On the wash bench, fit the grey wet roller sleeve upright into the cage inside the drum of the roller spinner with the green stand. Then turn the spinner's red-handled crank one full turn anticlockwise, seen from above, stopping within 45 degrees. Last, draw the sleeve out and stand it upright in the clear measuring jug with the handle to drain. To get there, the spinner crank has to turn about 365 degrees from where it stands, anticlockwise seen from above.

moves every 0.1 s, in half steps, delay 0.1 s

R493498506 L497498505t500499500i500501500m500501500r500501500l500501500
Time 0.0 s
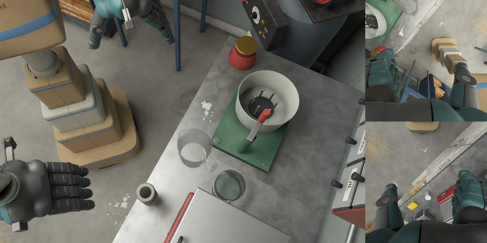C569 R417679266500600499596500529157t500404681i543593684m514593684r486593684l457593684e359640320 L468648367500600499404499471157t500597680i543407683m514407683r486407683l457407683e501619433

R493498506 L500502492496502501500t500494500i500506500m500506500r500506500l500506500
L504508472490506502500t500488500i500512500m500512500r500512500l500512500
L508516449484510504500t500488500i500512500m500512500r500512500l500512500
L512524429481510505500t500490500i500511500m500511500r500511500l500511500
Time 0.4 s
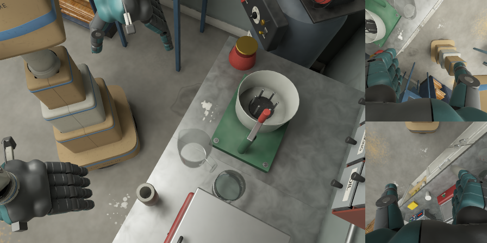C569 R417679266500600499596501529157t500404681i543593684m514593684r486593684l457593684e359640320 L469650362498600495404497474148t500589681i543415684m514415684r486415684l457415684e502620432

L515530416477512506500t500490499i500511500m500511500r500511500l500511500
L513534410474512504500t500490500i500511500m500511500r500511500l500511500
L511534411474512504500t500490500i500511500m500511500r500511500l500511500
L510536413476510502500t500490500i500511500m500511500r500511500l500511500
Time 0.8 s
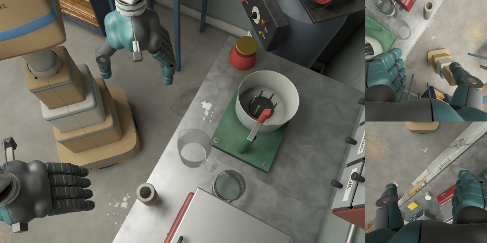C569 R418679266500600499596501529157t500404681i543593684m514593684r486593684l457593684e359640320 L473657343492598480402489484123t500578681i543429684m514429684r486429684l457429684e503635422

L510540413475508500500t500490500i500511500m500511500r500511500l500511500
L510542413475508500500t500490500i500510500m500510500r500510500l500510500
L508546414477508499500t500490500i500504500m500504500r500504500l500504500
L506550416479506497500t500491500i500504500m500504500r500504500l500504500
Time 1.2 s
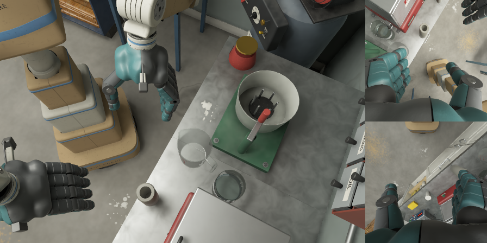C569 R417679266500600499596501529157t500404681i543593684m514593684r486593684l457593684e359640320 L475667323489593465401485493101t500568681i543441684m514441684r486441684l457441684e501652412

L505554419479504497500t500497500
L503558421480504495500
L498564424482504494500i500500499m500500499r500500499l500500499
L495568427484504494500t500493500i500503500m500503500r500503500l500503500
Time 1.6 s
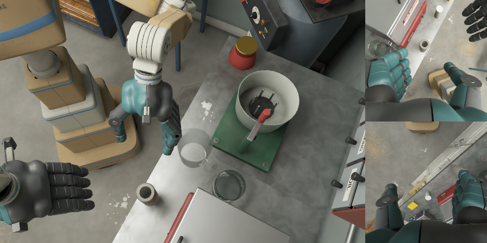C569 R417679266500600499596501529157t500404681i543593684m514593684r486593684l457593684e359640320 L477680305489588453401487500094t500563681i543443684m514443684r486443684l457443684e494669403

L492570432486504491500t500499500i500501500m500501500r500501500l500501500
L486574435487502489500t500499499i500502500m500502500r500502500l500502500
L482574443491502488500t500493499i500503500m500503500r500503500l500503500
L478574452493504489500t500499499i500499500m500499500r500499500l500499500
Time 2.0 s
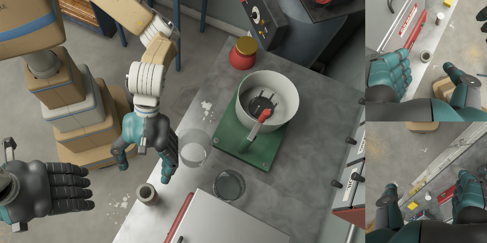C569 R417679266500600499596501529157t500404681i543593684m514593684r486593684l457593684e359640320 L475699288492584446400494504089t500560681i543445684m514445684r486445684l457445684e478689393

L476564462495504489500
L479548474496502491500
L486524485t500501500
L493508498500500498500
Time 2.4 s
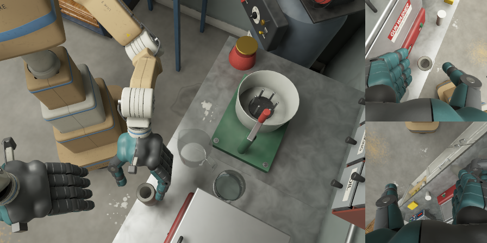C569 R417679266500600500596501529157t500404681i543593684m514593684r486593684l457593684e359640321 L472710282496583444400500507089t500559680i543444684m514444684r486444684l457444684e467698390

hold
hold
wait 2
L496494501
L497492503
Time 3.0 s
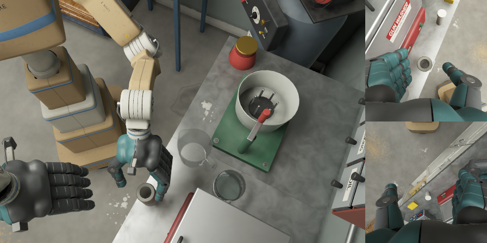C569 R417679266500600499596501529157t500404681i543593684m514593684r486593684l457593684e359640321 L472710282496583444400500507089t500559680i543444684m514444684r486444684l457444684e467698390

L495490503
hold
hold
L498500500t500499500i500501500m500501500r500501500l500501500
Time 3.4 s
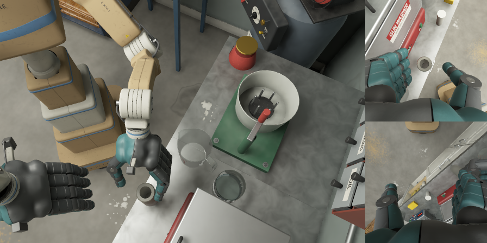C569 R417679266500600500596501529157t500404681i543593684m514593684r486593684l457593684e359640321 L471709282496583444400500507089t500559680i543444684m514444684r486444684l457444684e467698390

L500516498t500495500i500505500m500505500r500505500l500505500
L501534494
L500550490t500495500i500505500m500505500r500505500l500505500
L499556488t500495500i500505500m500505500r500505500l500505500
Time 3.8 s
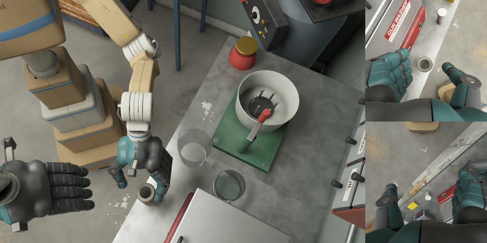C569 R417679266500600499596501529157t500404681i543593684m514593684r486593684l457593684e359640321 L472714281496583445400500507084t500557680i543447684m514447684r486447684l457447684e466699390

L500556490t500495500i500505500m500505500r500505500l500505500
L501552494t500495500i500505500m500505500r500505500l500505500
L500542498t500499500i500501500m500501500r500501500l500501500
L498528500t500496500i500502500m500502500r500502500l500502500
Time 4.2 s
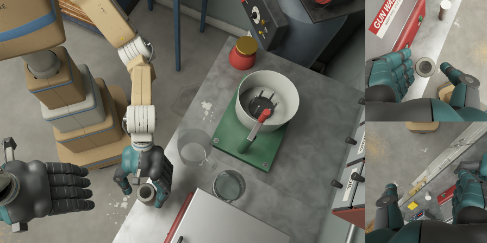C569 R417679266500600499596501529157t500404681i543593684m514593684r486593684l457593684e359640321 L473728278496583445400500507073t500552680i543453684m514453684r486453684l457453684e460704392

L497514503t500495500i500505500m500505500r500505500l500505500
L497504503t500490500i500510500m500510500r500510500l500510500
Lt500488500i500511500m500511500r500511500l500511500
Lt500498500i500501500m500501500r500501500l500501500
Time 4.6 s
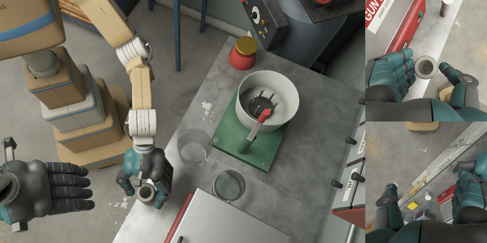C569 R417679266500600500596501529157t500404681i543593684m514593684r486593684l457593684e359640321 L472731278496583444400500507061t500546680i543459684m514459684r486459684l457459684e459705392

Lt500496499i500500499m500500499r500500499l500500499
Lt500494499i500500499m500500499r500500499l500500499
hold
Lt500493499i500504500m500504500r500504500l500504500
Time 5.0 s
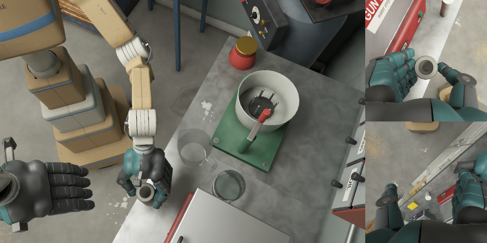C569 R417679266500600500596501529157t500404681i543593684m514593684r486593684l457593684e359640321 L472731278496583445400500507055t500541680i543461683m514461683r486461683l457461683e459705392

L499492502t500493499r500505500
L497474503i500504500m500505500l500504500
L497448503t500493499i500504500l500504500
L497424503t500493499m500504499r500504499
L497410505t500493499i500504499m500504499r500504499l500504499
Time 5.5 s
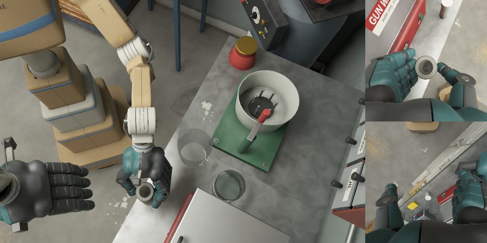C569 R417679266500600500596501529157t500404681i543593684m514593684r486593684l457593684e359640321 L473725278496583444400500507051t500540680i543463683m514463683r486463683l457463683e462702391

L499402504t500493499r500504499
L497400505
L499402506500500500500
L505406511500496500500
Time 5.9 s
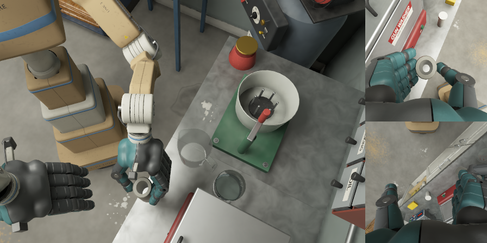C569 R417679266500600500596501529157t500404681i543593684m514593684r486593684l457593684e359640321 L473707279496583444400500507049t500539680i543464683m514464683r486464683l457464683e468696387

L526424531500486500500
L549446550500476500500
L569468565500470500500
R494496510 L575482572500468500500t500494499i500504500m500504500r500504500l500504500
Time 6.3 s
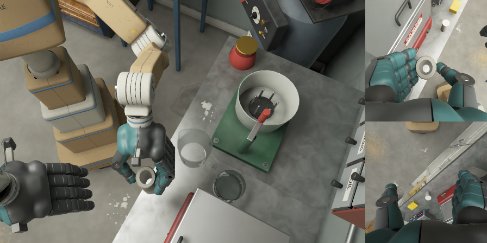C569 R417679266500600500596500529157t500404681i543593684m514593684r486593684l457593684e359640321 L481691286503583444400500494048t500538680i543465683m514465683r486465683l457465683e480685392

L577488572500466500500
L575488570500464500500
L572488569500464500500
R491498504 L573490571502466500500
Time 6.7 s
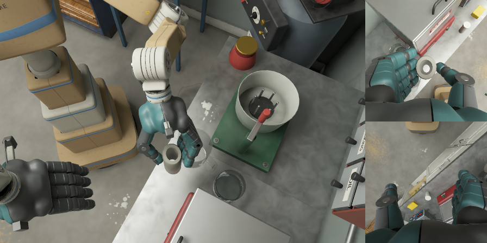C569 R418679266500600500596501529157t500404681i543593684m514593684r486593684l457593684e359640320 L498689302518583447405499468047t500538680i543466683m514466683r486466683l457466683e492676410

L575492570502466500500
L577496572502466500500t500495500i500502500m500502500r500502500l500502500
L578498574501464498500t500496500
L577498572500464498500t500497500i500501500r500501500l500501500
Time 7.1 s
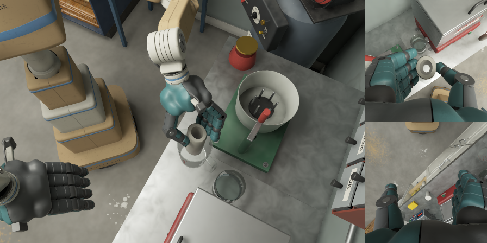C569 R417679266500600500596501529157t500404681i543593684m514593684r486593684l457593684e359640320 L515688317530583454417500445046t500538680i543466684m514466684r486466684l457466684e499663426

L575498572500464498500m500501500
L575500572502466500500t500498500
L575500572502466500500
L576502574500464498500t500499500i500501500r500501500l500501500
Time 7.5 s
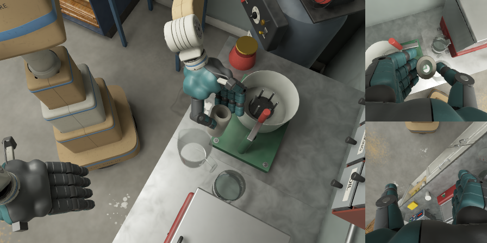C569 R417679266500600500596501529157t500404681i543593684m514593684r486593684l457593684e359640320 L531689330541583462432500427047t500538680i543466684m514466684r486466684l457466684e501651437

L576502574500464498500
L576502574502466500500
L576502574502466500500
L576504574501464498500i500501500l500501500
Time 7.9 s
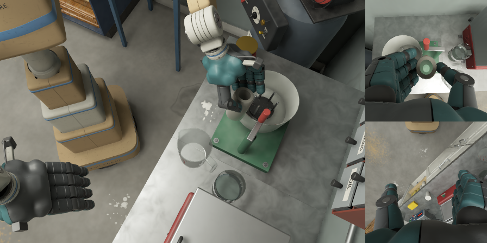C569 R417679266500600500596501529157t500404681i543593684m514593684r486593684l457593684e359640320 L548691345549583474453500412048t500539681i543465684m514465684r486465684l457465684e501638445

L573504571500466498500m500501500
L565504564500470498500
L550500554501476498500r500501499
L532498540501482498500m500501499
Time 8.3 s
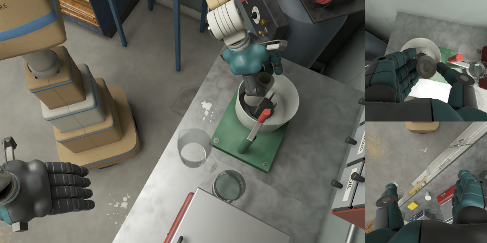C569 R417679266500600499596501529157t500404681i543593684m514593684r486593684l457593684e359640320 L567693360554583488478500402049t500539681i543465684m514465684r486465684l457465684e501635447

L513496521
L500494510
Lt500497499
L495492505500498500500
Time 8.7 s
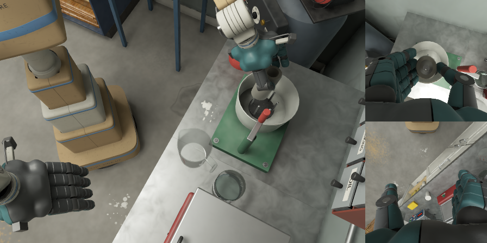C569 R417679266500600500596501529157t500404681i543593684m514593684r486593684l457593684e359640320 L570694363555583491484500401049t500539681i543465684m514465684r486465684l457465684e501636447

Lt500496499
Lm500502499
L499496506t500496499i500502499l500502499
L513504501500500498500
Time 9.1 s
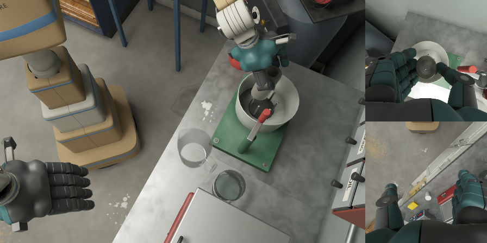C569 R417679266500600500596501529157t500404681i543593684m514593684r486593684l457593684e359640320 L570693363555583492485501401048t500539680i543465684m514465684r486465684l457465684e501637446

L526514496497500497500
L531526492t500495499r500502500
L527532493t500494499i500503500m500503500l500503500
L514540497
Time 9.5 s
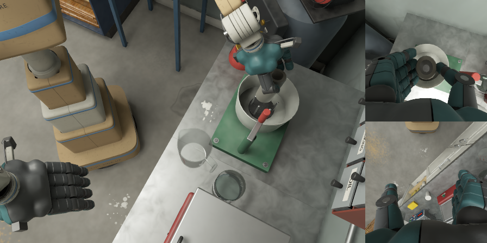C569 R417679266500600499596501529157t500404681i543593684m514593684r486593684l457593684e359640320 L576699362556583491485500401048t500539680i543465683m514465683r486465683l457465683e501649442

L500542502
L495544505t500495499
L495544505t500496499i500502499m500502499l500502499
L495544503500500498500
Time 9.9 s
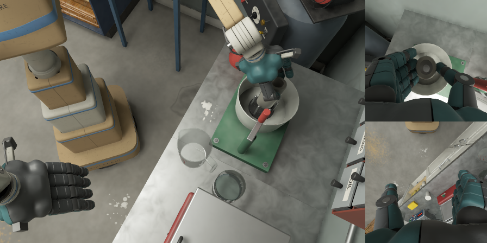C569 R417679266500600499596501529157t500404681i543593684m514593684r486593684l457593684e359641320 L578708361556583491485500401047t500538680i543466684m514466684r486466684l457466684e500655441

L497538503t500497500l500501500
L497526503i500501500m500501500r500501500
L497518503
L495512503
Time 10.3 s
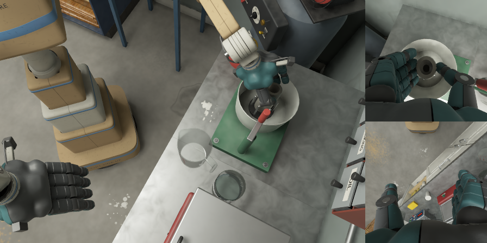C569 R417679266500600499596501529157t500404681i543593684m514593684r486593684l457593684e359640320 L578717361556582491485500401047t500539680i543466683m514466683r486466683l457466683e498662440

L495508503
L497504505
hold
hold
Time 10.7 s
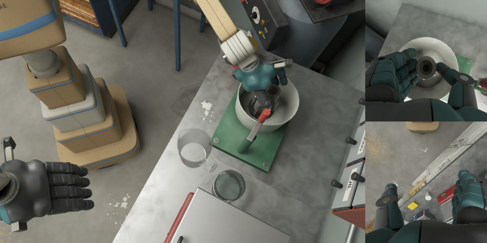C569 R417679266500600499596500529157t500404681i543593684m514593684r486593684l457593684e359640320 L578720361557582491484500401048t500539680i543465684m514465684r486465684l457465684e497665439

hold
L497500505t500498500i500501500r500501500l500501500
Lt500499500m500501500
L495498505t500501500i500499500m500499500r500499500l500499500
Lt500501500
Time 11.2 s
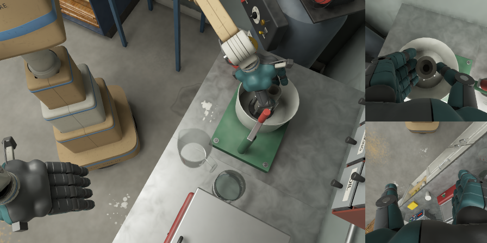C569 R417679266500600499596501529157t500404681i543593684m514593684r486593684l457593684e359640320 L578720361557582491484500401050t500540681i543465684m514465684r486465684l457465684e497665439

Lt500501500i500498500m500498500r500498500l500498500
Lt500502500i500497500m500497500r500497500l500497500
Lt500505500i500494500m500494500r500494500l500494500
L495496505t500503500i500497500m500496500r500496500l500497500
L489478505t500508500i500493500m500493500r500492500l500493500
L481456505500502500500t500497500i500504500m500503500r500503500l500504500
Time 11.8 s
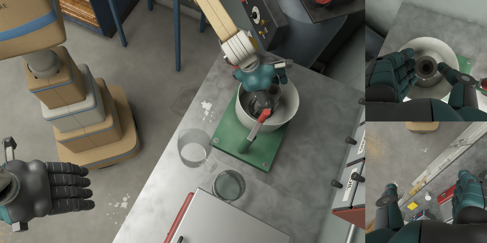C569 R417679266500600500596501529157t500404681i543593684m514593684r486593684l457593684e359640320 L578720361556582491485500401059t500544681i543459684m514459684r486459684l457459684e498663440

L469436499500506500500t500495500m500505500r500505500
L459430493500512500500t500495500i500505500m500505500r500505500l500505500
L456432480501520498500t500495500i500506500m500506500r500506500l500506500
L458442469503528497500t500494500
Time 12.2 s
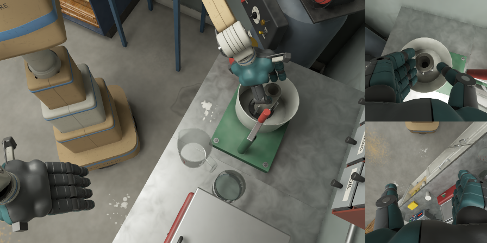C569 R417679266499600500596501529157t500404681i543593684m514593684r486593684l457593684e359640320 L571708359556582488478500402054t500542681i543462684m514462684r486462684l457462684e500651445

L460454460504532499500t500497499i500501499m500501499r500501499l500501499
L463462458502532500500t500494498i500502499m500502499r500502499l500502499
L465466457501532498500t500498500i500501500m500501500r500501500l500501500
L463466459501534498500t500497499i500502500m500502500r500502500l500502500
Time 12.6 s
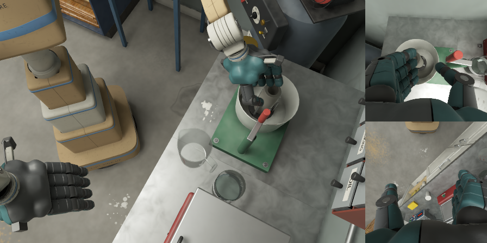C569 R417679266499600500596501529157t500404681i543593684m514593684r486593684l457593684e359640320 L563699350553581477456503410046t500537680i543466683m514466683r486466683l457466683e500646445

L464468463501532498500t500495499i500503500m500503500r500503500l500503500
L469470466501528498500t500501500i500499500m500499500r500499500l500499500
L475476473500522498500t500501501i500499500m500499500r500499500l500499500
L481482482500516500500i500499500m500499500r500499500l500499500
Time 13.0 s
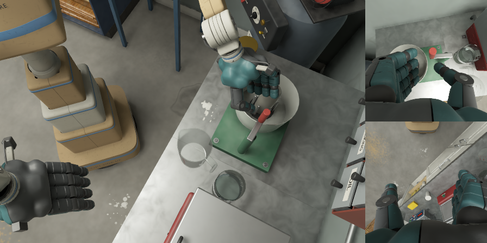C569 R417679266500600499596501529157t500404681i543593684m514593684r486593684l457593684e359640320 L557694342549581468439506421042t500535679i543467683m514467683r486467683l457467683e501644444

L490488494500508500500
hold
hold
hold
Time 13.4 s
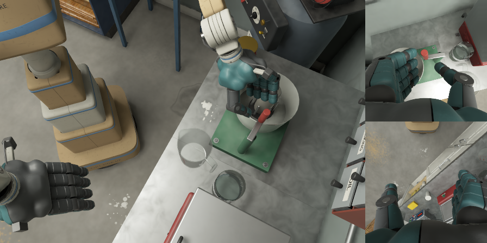C569 R417679266500600500596501529157t500404681i543593684m514593684r486593684l457593684e359640320 L555692339547581465433506426045t500537680i543466683m514466683r486466683l457466683e501644443

L495494505
hold
L504500501t500499500
L517510494t500495499i500501500m500501500r500501500l500501500
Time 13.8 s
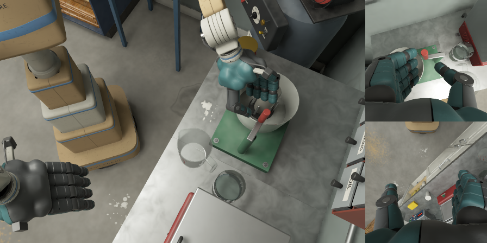C569 R417679266500600500596501529157t500404681i543593684m514593684r486593684l457593684e359640320 L555692339547581465434506426045t500537681i543466683m514466683r486466683l457466683e501645443

L526518488t500498500i500502500m500502500r500502500l500502500
L527520483t500495500i500504500m500504500r500504500l500504500
L525514484i500504500m500504500r500504500l500504500
L521508487t500499500i500500501m500500501r500500501l500500501
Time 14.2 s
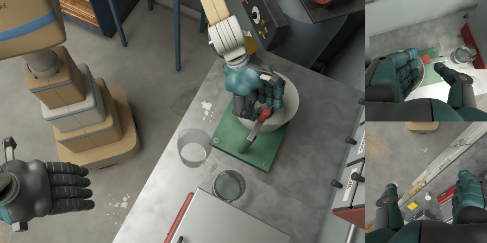C569 R418679266500600499596501529157t500404681i543593684m514593684r486593684l457593684e359640320 L561697335546581465433506426039t500534680i543469683m514469683r486469683l457469683e500656436

L514500490t500494499i500502500m500502500r500502500l500502500
L507496496t500498500
Lt500495500i500506500m500506500r500506500l500506500
Lt500496500
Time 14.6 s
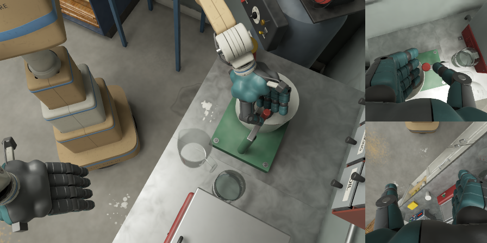C569 R417679266500600499596501529157t500404681i543593684m514593684r486593684l457593684e359641320 L564699333547581465433506426034t500530680i543471683m514471683r486471683l457471683e500659432

Lt500496500i500505500m500505500r500505500l500505500
Lt500496500i500505500m500505500r500505500l500505500
Lt500496500i500505500m500505500r500505500l500505500
Lt500496500i500505500m500505500r500505500l500505500
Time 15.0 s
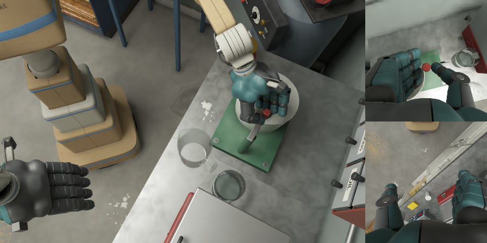C569 R417679266500600499596501529157t500404681i543593684m514593684r486593684l457593684e359640320 L564699333547581465434506426024t500526680i543477684m514477684r486477684l457477684e500659432

Lt500501500i500505500m500505500r500505500l500505500
Li500505500m500505500r500505500l500505500
Li500505500m500505500r500505500l500505500
Li500505500m500505500r500501500l500505500
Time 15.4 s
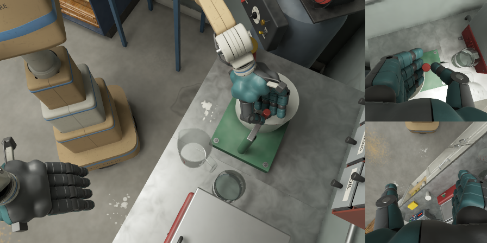C569 R417679266500600500596501529157t500404681i543593684m514593684r486593684l457593684e359640320 L564699333547581465434506426018t500526680i543482684m514482684r486482684l457482684e500659432

L497494503i500505500m500505500r500499500l500505500
Li500506500m500506500l500506500
hold
L493494504i500506499m500506499l500506499
L485496508t500498499i500502499m500502499r500502499l500502499
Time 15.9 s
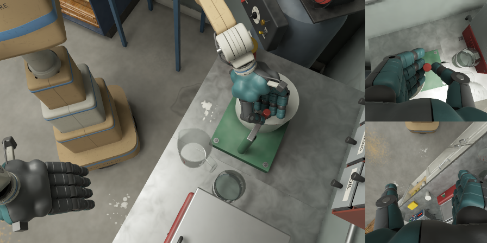C569 R417679266500600499596501529157t500404681i543593684m514593684r486593684l457593684e359640320 L565698333547581465434506425016t500528680i543486684m514486684r486486684l457486684e500658433

L474496510t500490497i500505498m500505498r500505498l500505498
L463494515t500483494i500508497m500508497r500508497l500508497
L454494513t500480492i500509496m500509496r500509496l500509496
L446494507t500482493i500509496m500510496r500509496l500509496
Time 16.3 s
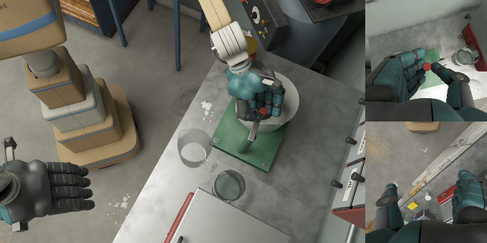C569 R417679266499600500596501529157t500404681i543593684m514593684r486593684l457593684e359640320 L561699335547581465434507425013t500526680i543487684m514487684r486487684l457487684e500656436

L441494496t500482493i500509496r500509496l500509496
L440492484
L444492472
L449492461
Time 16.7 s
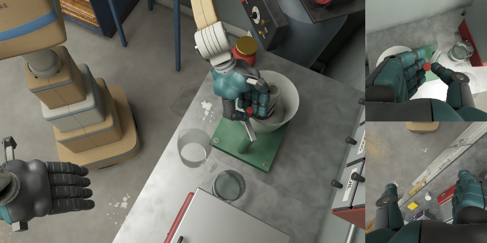C569 R417679266499600499596501529157t500404681i543593684m514593684r486593684l457593684e359640320 L550699335548581466434507425012t500525679i543488683m514488683r486488683l457488683e500656438

L457492451
L468494444
L479494439
L491494438
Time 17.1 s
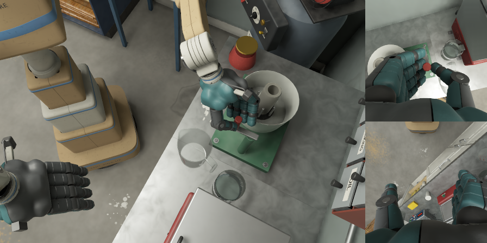C569 R417679266500600499596501529157t500404681i543593684m514593684r486593684l457593684e359640320 L542699324547582466434506425011t500525679i543488683m514488683r486488683l457488683e496670423

L502494442
L513494445
L521494450
L528494456
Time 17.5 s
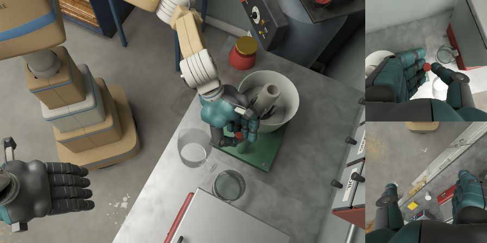C569 R417679266500600499596501529157t500404681i543593684m514593684r486593684l457593684e359640320 L544699312546582466434506425011t500525679i543488683m514488683r486488683l457488683e492675409

L537494464
L544494471
L549494482
L552494494
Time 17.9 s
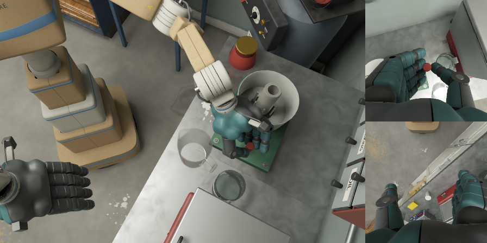C569 R417679266500600499596501529157t500404681i543593684m514593684r486593684l457593684e359640320 L551699307546582467434506425011t500525679i543488683m514488683r486488683l457488683e491673402

L552494504
L553494516
L548494528
L545494541
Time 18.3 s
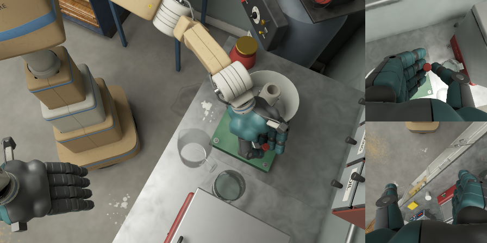C569 R417679266500600499596500529157t500404681i543593684m514593684r486593684l457593684e359640320 L563699308546582466434506425012t500526680i543489683m514489683r486489683l457489683e494668401

L539494550497502497500
R492496508 L529494559m500506498r500506498
L518494564
L504496567
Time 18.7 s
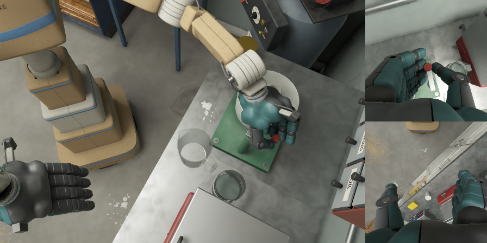C569 R417679266500600500596501529157t500404681i543593684m514593684r486593684l457593684e359641320 L570699315546581465434506425012t500527680i543490683m514489683r486489683l457490682e496666408

L491496566
L480496562
R491498506 L472496554
L467496543
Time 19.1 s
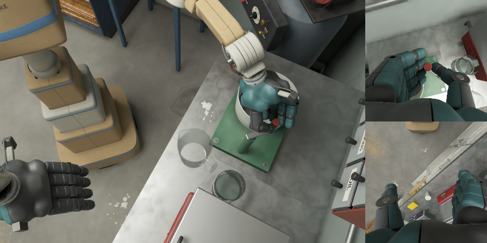C569 R417679266500600500596501529157t500404681i543593684m514593684r486593684l457593684e359641320 L569698329547581464434506425012t500527680i543489683m514489683r486489683l457489683e500661428

L466496529
L469496518
L478494510t500490497i500504499m500504499r500503499l500504499
L486492503t500501500i500501500m500501500r500501500l500501500
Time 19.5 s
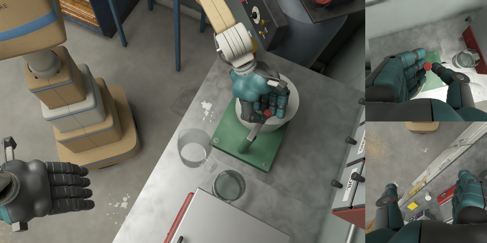C569 R417679266499600500596501529157t500404681i543593684m514593684r486593684l457593684e359641320 L564698334548581465434506425012t500526680i543489683m514489683r486489683l457489683e500658434

Li500499500m500499500r500499500l500499500
Lt500502500i500499499m500499499r500499499l500499499
Lt500502500i500498499m500498499r500498499l500498499
Lt500503500i500498499m500498499r500498499l500498499
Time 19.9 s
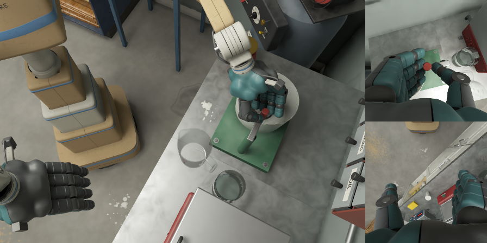C569 R417679266500600500596501529157t500404681i543593684m514593684r486593684l457593684e359640320 L563698334547581465434506425016t500528680i543486683m514486683r486486683l457486683e500657434

L496492501t500509500i500488500m500492499r500492499l500488500
Li500486500m500489499r500489499l500486500
Lt500505500m500484500r500484500
Lt500501500m500492500r500492500
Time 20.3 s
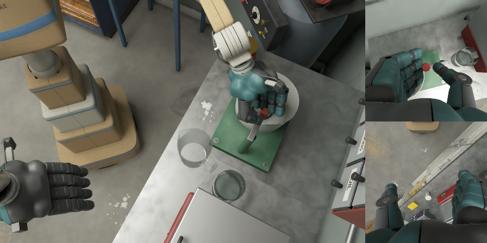C569 R417679266500600500596501529157t500404681i543593684m514593684r486593684l457593684e359640320 L563698333547581464433506426033t500535680i543476683m514476683r486476683l457476683e500657434

Lt500498501m500497501r500497501
L497492505t500500501i500497500m500497500r500497500l500497500
L488484511t500504500i500493500m500493500r500493500l500493500
L477474522t500501500i500498500m500498500r500498500l500498500
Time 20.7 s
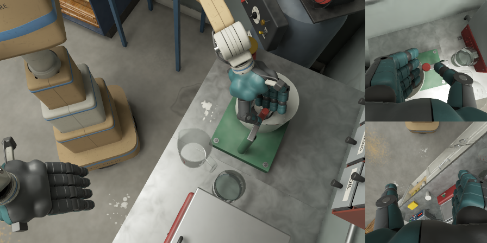C569 R417679266500600499596501529157t500404681i543593684m514593684r486593684l457593684e359640320 L563698334547581464433506426040t500535681i543469683m514469683r486469683l457469683e500656435

L476476545507500496500t500505499i500495500m500495500r500495500l500495500
L488486571515502494500t500509500i500491500m500491500r500491500l500491500
L517502578520502491500t500515500i500486500m500486500r500486500l500486500
L548514573524504490500i500488500m500488500r500488500l500488500
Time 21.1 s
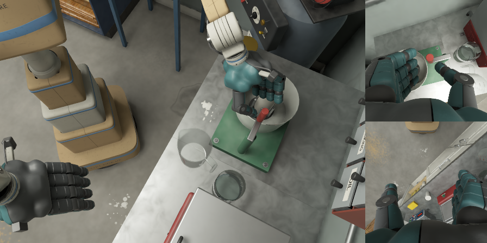C569 R417679266500600500596501529157t500404681i543593684m514593684r486593684l457593684e359640320 L560695344550581470433514427053t500540680i543461683m514461683r486461683l457461683e501643444

L567520556524502490500
L575518539522502490500
L564512528517502492500
L546506520511502493500
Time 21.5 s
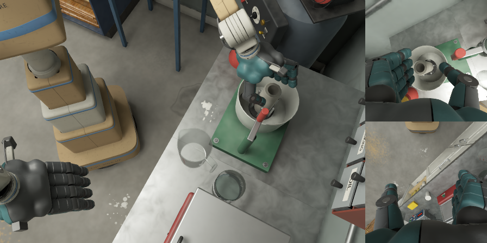C569 R418679266500600499596501529157t500404681i543593684m514593684r486593684l457593684e359640320 L576700354554582483433530432073t500550680i543452683m514452683r486452683l457452683e501651440

L524500515507500494500
hold
hold
hold
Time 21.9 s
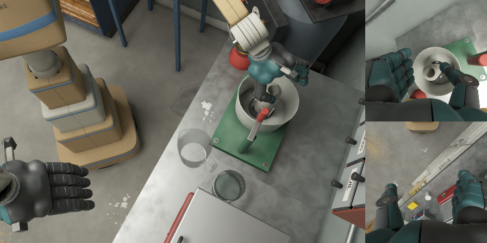C569 R417679266500600499596501529157t500404681i543593684m514593684r486593684l457593684e359641320 L581701356556582486433534434073t500551680i543452683m514452683r486452683l457452683e501653439

L497498503t500499500i500501500m500501500r500501500l500501500
L499510504
L499526506t500496499i500502500m500502500r500502500l500502500
L498538509t500496500i500504500m500504500r500504500l500504500
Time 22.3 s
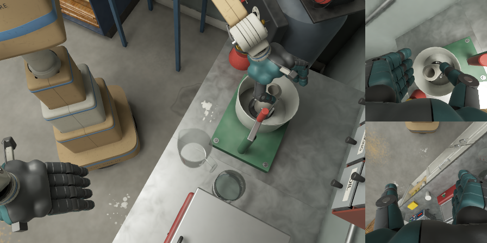C569 R417679266500600499596501529157t500404681i543593684m514593684r486593684l457593684e359640320 L581703356556581486433535434073t500551680i543452683m514452683r486452683l457452683e500655438

L496538507t500497500i500501500m500501500r500501500l500501500
L495532505i500502500m500502500r500502500l500502500
L495524505t500498500
L497512503t500496500i500502500m500502500r500502500l500502500
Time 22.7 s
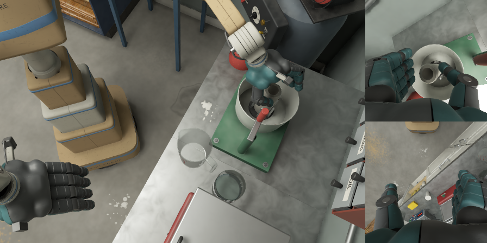C569 R417679266500600499596501529157t500404681i543593684m514593684r486593684l457593684e359640320 L581711357556581486434535434068t500548680i543455683m514455683r486455683l457455683e499659438

L497502503t500495500i500505500m500505500r500505500l500505500
L497496503t500490500i500510500m500510500r500510500l500510500
Lt500488500i500512500m500512500r500512500l500512500
Lt500488500i500512500m500512500r500512500l500512500
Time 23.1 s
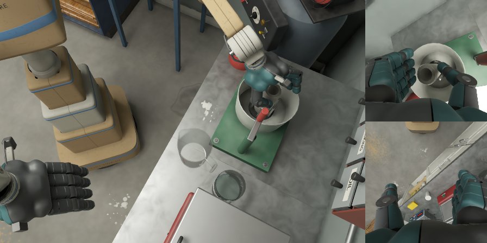C569 R417679266500600500596501529157t500404681i543593684m514593684r486593684l457593684e359640320 L581714357557581486434535434055t500542680i543461683m514461683r486461683l457461683e499661438

Lt500499500i500499500m500499500r500499500l500499500
Lt500499499i500498500m500498500r500498500l500498500
Lt500497498
Li500500499m500500499r500500499l500500499
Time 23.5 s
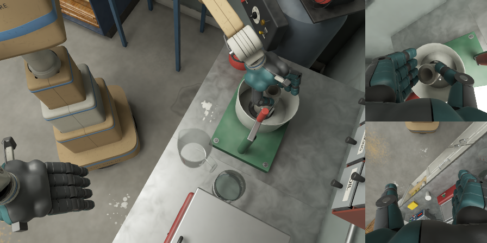C569 R417679266500600500596501529157t500404681i543593684m514593684r486593684l457593684e359640320 L581714357557581486434535434048t500538680i543464684m514464684r486464684l457464684e499661438

Lt500495499i500503499m500503499r500504499l500503499
hold
Li500503500m500503500l500503500
L497494505
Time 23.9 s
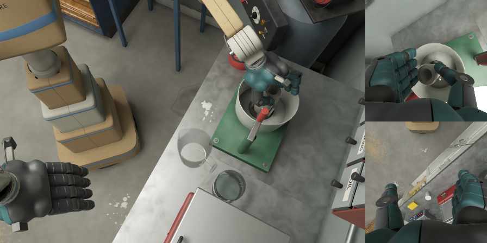C569 R417679266500600499596501529157t500404681i543593684m514593684r486593684l457593684e359640320 L581714357556581486434535434044t500535679i543465683m514466683r486465683l457466683e499661438

L496494507
Lt500496500i500502500m500502500l500502500
L497494505
Li500502500m500502500l500502500
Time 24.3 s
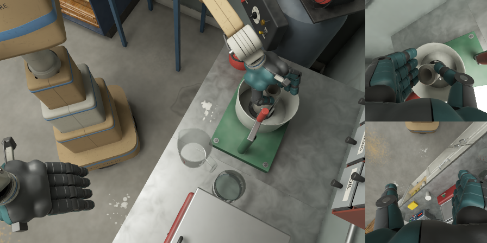C569 R417679266500600500596501529157t500404681i543593684m514593684r486593684l457593684e359640320 L581713358557581486434535434043t500535680i543466683m514466683r486466683l457466683e499661439

Lr500503500
L497482503i500503500m500503500l500503500
L497462503
L497438503t500495500
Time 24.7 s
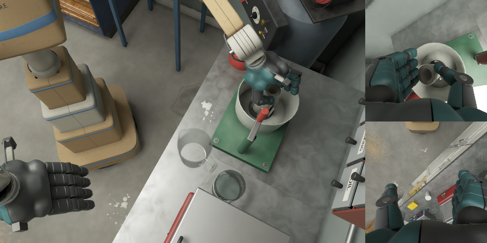C569 R417679266500600500596501529157t500404681i543593684m514593684r486593684l457593684e359640320 L581712358556581486434535434042t500535680i543468683m514468683r486468683l457468683e499659439

L495422503t500495499
L495412503
L492410502
L476420495500506500500t500495499i500503500m500503500r500503500l500503500
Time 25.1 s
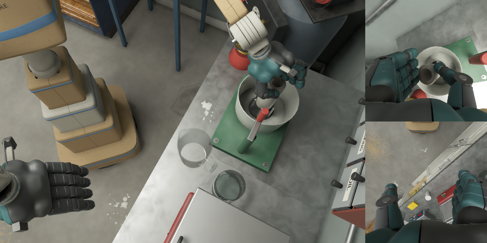C569 R417679266500600500596501529157t500404681i543593684m514593684r486593684l457593684e359640320 L581696357557581486434535434040t500534680i543468683m514468683r486468683l457468683e501647440

L449438484500514500500
L426458475500520500500
L412476470500524500500
L407488465500524500500
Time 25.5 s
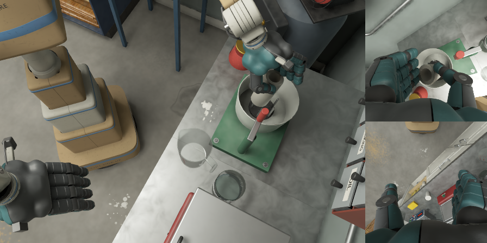C569 R417679266499600500596501529157t500404681i543593684m514593684r486593684l457593684e359640320 L571686353555581481428535440039t500533680i543469684m514469684r486469684l457469684e501638443

L405494463500526500500
L405494463499526502500t500495499i500503499m500503499r500503499l500503499
L407494465499526502500
L405492463499528502500
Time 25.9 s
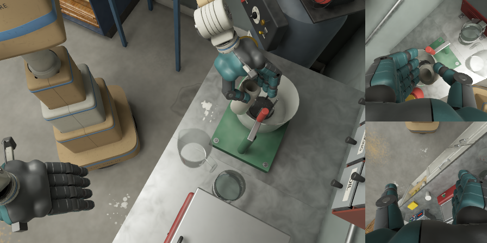C569 R417679266499600500596501529157t500404681i543593684m514593684r486593684l457593684e359640320 L549685343550581470417535456038t500533680i543470684m514470684r486470684l457470684e501632445

L404492461500528500500
L404492461500526500500
L406494461499526502500
L408494461499526502500
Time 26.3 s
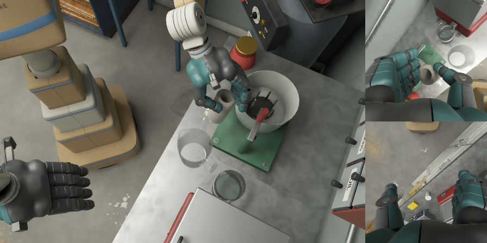C569 R417679266500600499596501529157t500404681i543593684m514593684r486593684l457593684e359640320 L531685335545581462411536471037t500533680i543470683m514470683r486470683l457470683e501638443

L413494463498524500500
L425494469498522500500
L443494479500516500500
L464494488500510500500
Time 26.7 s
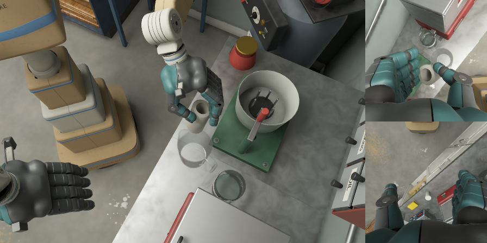C569 R417679266500600499596501529157t500404681i543593684m514593684r486593684l457593684e359640320 L512685325536581454407535489037t500533680i543470683m514470683r486470683l457470683e501654434

hold
L495496503
L497496505500500502500
hold
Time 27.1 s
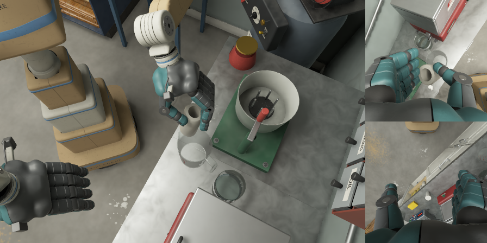C569 R417679266500600499596501529157t500404681i543593684m514593684r486593684l457593684e359640320 L509685324535581453407535492036t500532680i543470683m514470683r486470683l457470683e501655433

hold
L502496483498500499500
L506498464495500497500
L505510453495500497500
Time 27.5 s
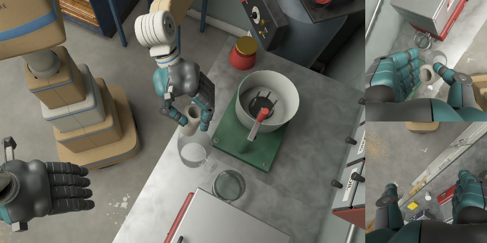C569 R417679266500600499596501529157t500404681i543593684m514593684r486593684l457593684e359640320 L509685323534581452407535492036t500532680i543470683m514470683r486470683l457470683e500658431

L504522456495500495500
L500542473
L498556492
L497564505
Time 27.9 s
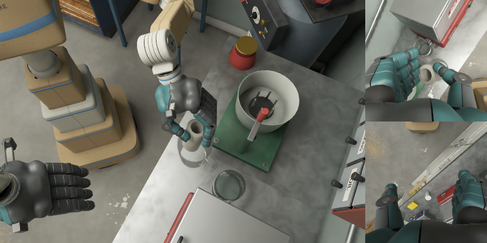C569 R417679266500600500596501529157t500404681i543593684m514593684r486593684l457593684e359640320 L511693313536579450407536491036t500532680i543470683m514470683r486470683l457470683e493676422

L498564507
L497566505
L496564501
L496560501
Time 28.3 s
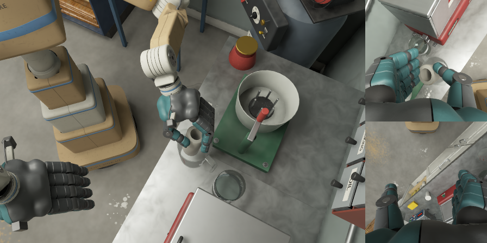C569 R417679266500600499596501529157t500404681i543593684m514593684r486593684l457593684e359640320 L511706314536579450407537491036t500532680i543471683m514471683r486471683l457471683e488685424

L497552503
L497538503500498500500
L497526503r500501500
L497518503t500499500i500501500m500501500r500501500l500501500
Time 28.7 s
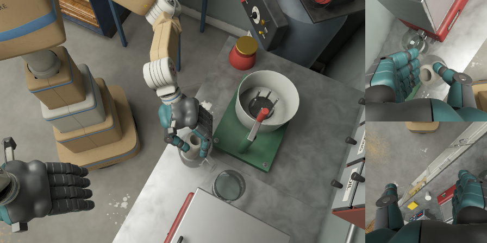C569 R417679266500600499596501529157t500404681i543593684m514593684r486593684l457593684e359640320 L511718313536579450407537491036t500532680i543471683m514471683r486471683l457471683e482693425

L497514503t500501500i500499500m500499500r500499500l500499500
L499508502t500502500i500498500m500498500r500498500l500498500
L499502502t500502500i500497500m500497500r500497500l500497500
Lt500503500i500497500m500497500r500497500l500497500
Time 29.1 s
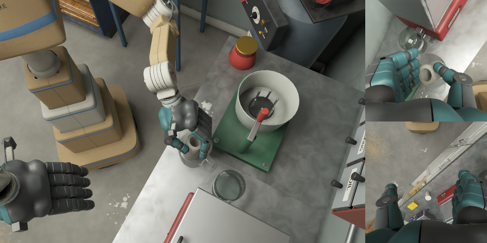C569 R417679266500600500596501529157t500404681i543593684m514593684r486593684l457593684e359640320 L511723313536579450407537491038t500533680i543470683m514470683r486470683l457470683e480696426

Lt500506500i500495500m500495500r500495500l500495500
Ll500495500
hold
L497486503i500498500m500498500r500498500
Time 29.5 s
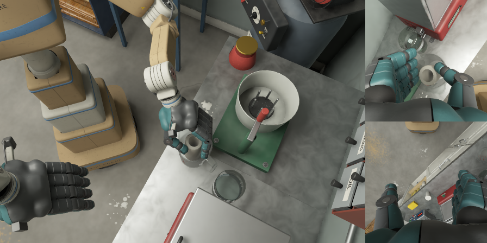C569 R417679266500600499596501529157t500404681i543593684m514593684r486593684l457593684e359640320 L511723313536579450407537491048t500538680i543464683m514464683r486464683l457464683e480696426

L497476503t500503500i500497500m500497500r500497500l500497500
L498464500t500508500i500492500m500492500r500492500l500492500
L497456503t500503500i500497500m500497500r500497500l500497500
L491442506t500507500i500494500m500494500r500494500l500494500
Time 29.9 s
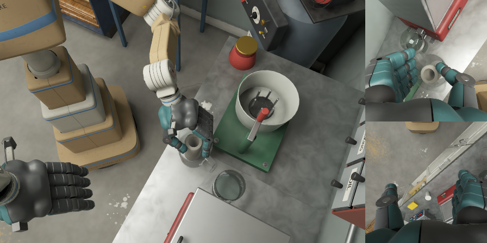C569 R417679266500600499596501529157t500404681i543593684m514593684r486593684l457593684e359640320 L511719313536579450408537491054t500541680i543461683m514461683r486461683l457461683e482694425

L487430515t500511500i500490500m500490500r500490500l500490500
L473432533t500516500i500485500m500485500r500485500l500485500
L458440549t500519500i500482500m500482500r500482500l500482500
L454448556t500521500i500482500m500482500r500482500l500482500
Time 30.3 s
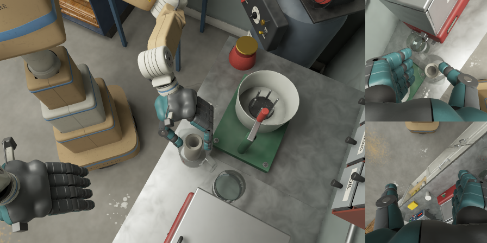C569 R417679266500600500596501529157t500404681i543593684m514593684r486593684l457593684e359640320 L508706317536579450408537490074t500550680i543451683m514451683r486451683l457451683e489684427

L455458554t500521500i500482500m500482500r500482500l500482500
L465470541t500519500i500484500m500484500r500484500l500484500
L476480528t500518500i500481500m500481500r500481500l500481500
L487488513t500518501i500486501m500486501r500486501l500486501
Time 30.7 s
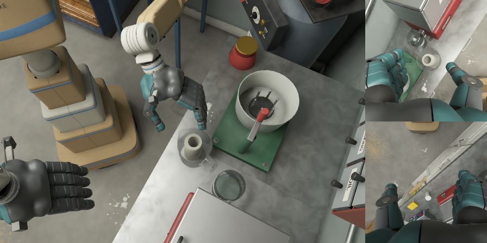C569 R417679267500600500596501529157t500404681i543593684m514593684r486593684l457593684e359640320 L499697328537578450408537490121t500574681i543427684m514427684r486427684l457427684e496669437

Lt500520500i500488501m500488501r500488501l500488501
L499496502
Li500493500m500493500r500493500l500493500
Lt500503499i500494499m500494499r500494499l500494499
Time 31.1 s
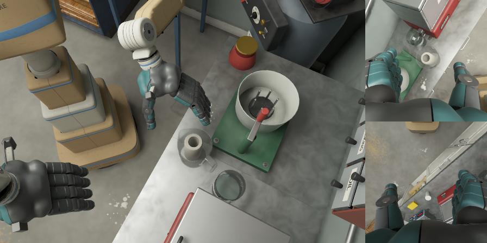C569 R417679266500600500596501529157t500404681i543593684m514593684r486593684l457593684e359640320 L498697328536579450407537490155t500593681i543413685m514413685r486413685l457413685e496668438

hold
hold
hold
hold
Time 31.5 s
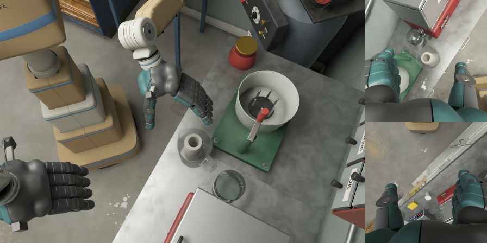C569 R417679266500600499596501529157t500404681i543593684m514593684r486593684l457593684e359640320 L498697329536579450407537490157t500596681i543407684m514407684r486407684l457407684e496668438

hold
hold
hold
hold
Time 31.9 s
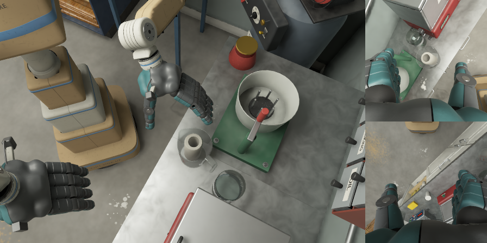C569 R417679266500600499596501529157t500404681i543593684m514593684r486593684l457593684e359640320 L498697329536579450407537490157t500596681i543407684m514407684r486407684l457407684e496668438

done
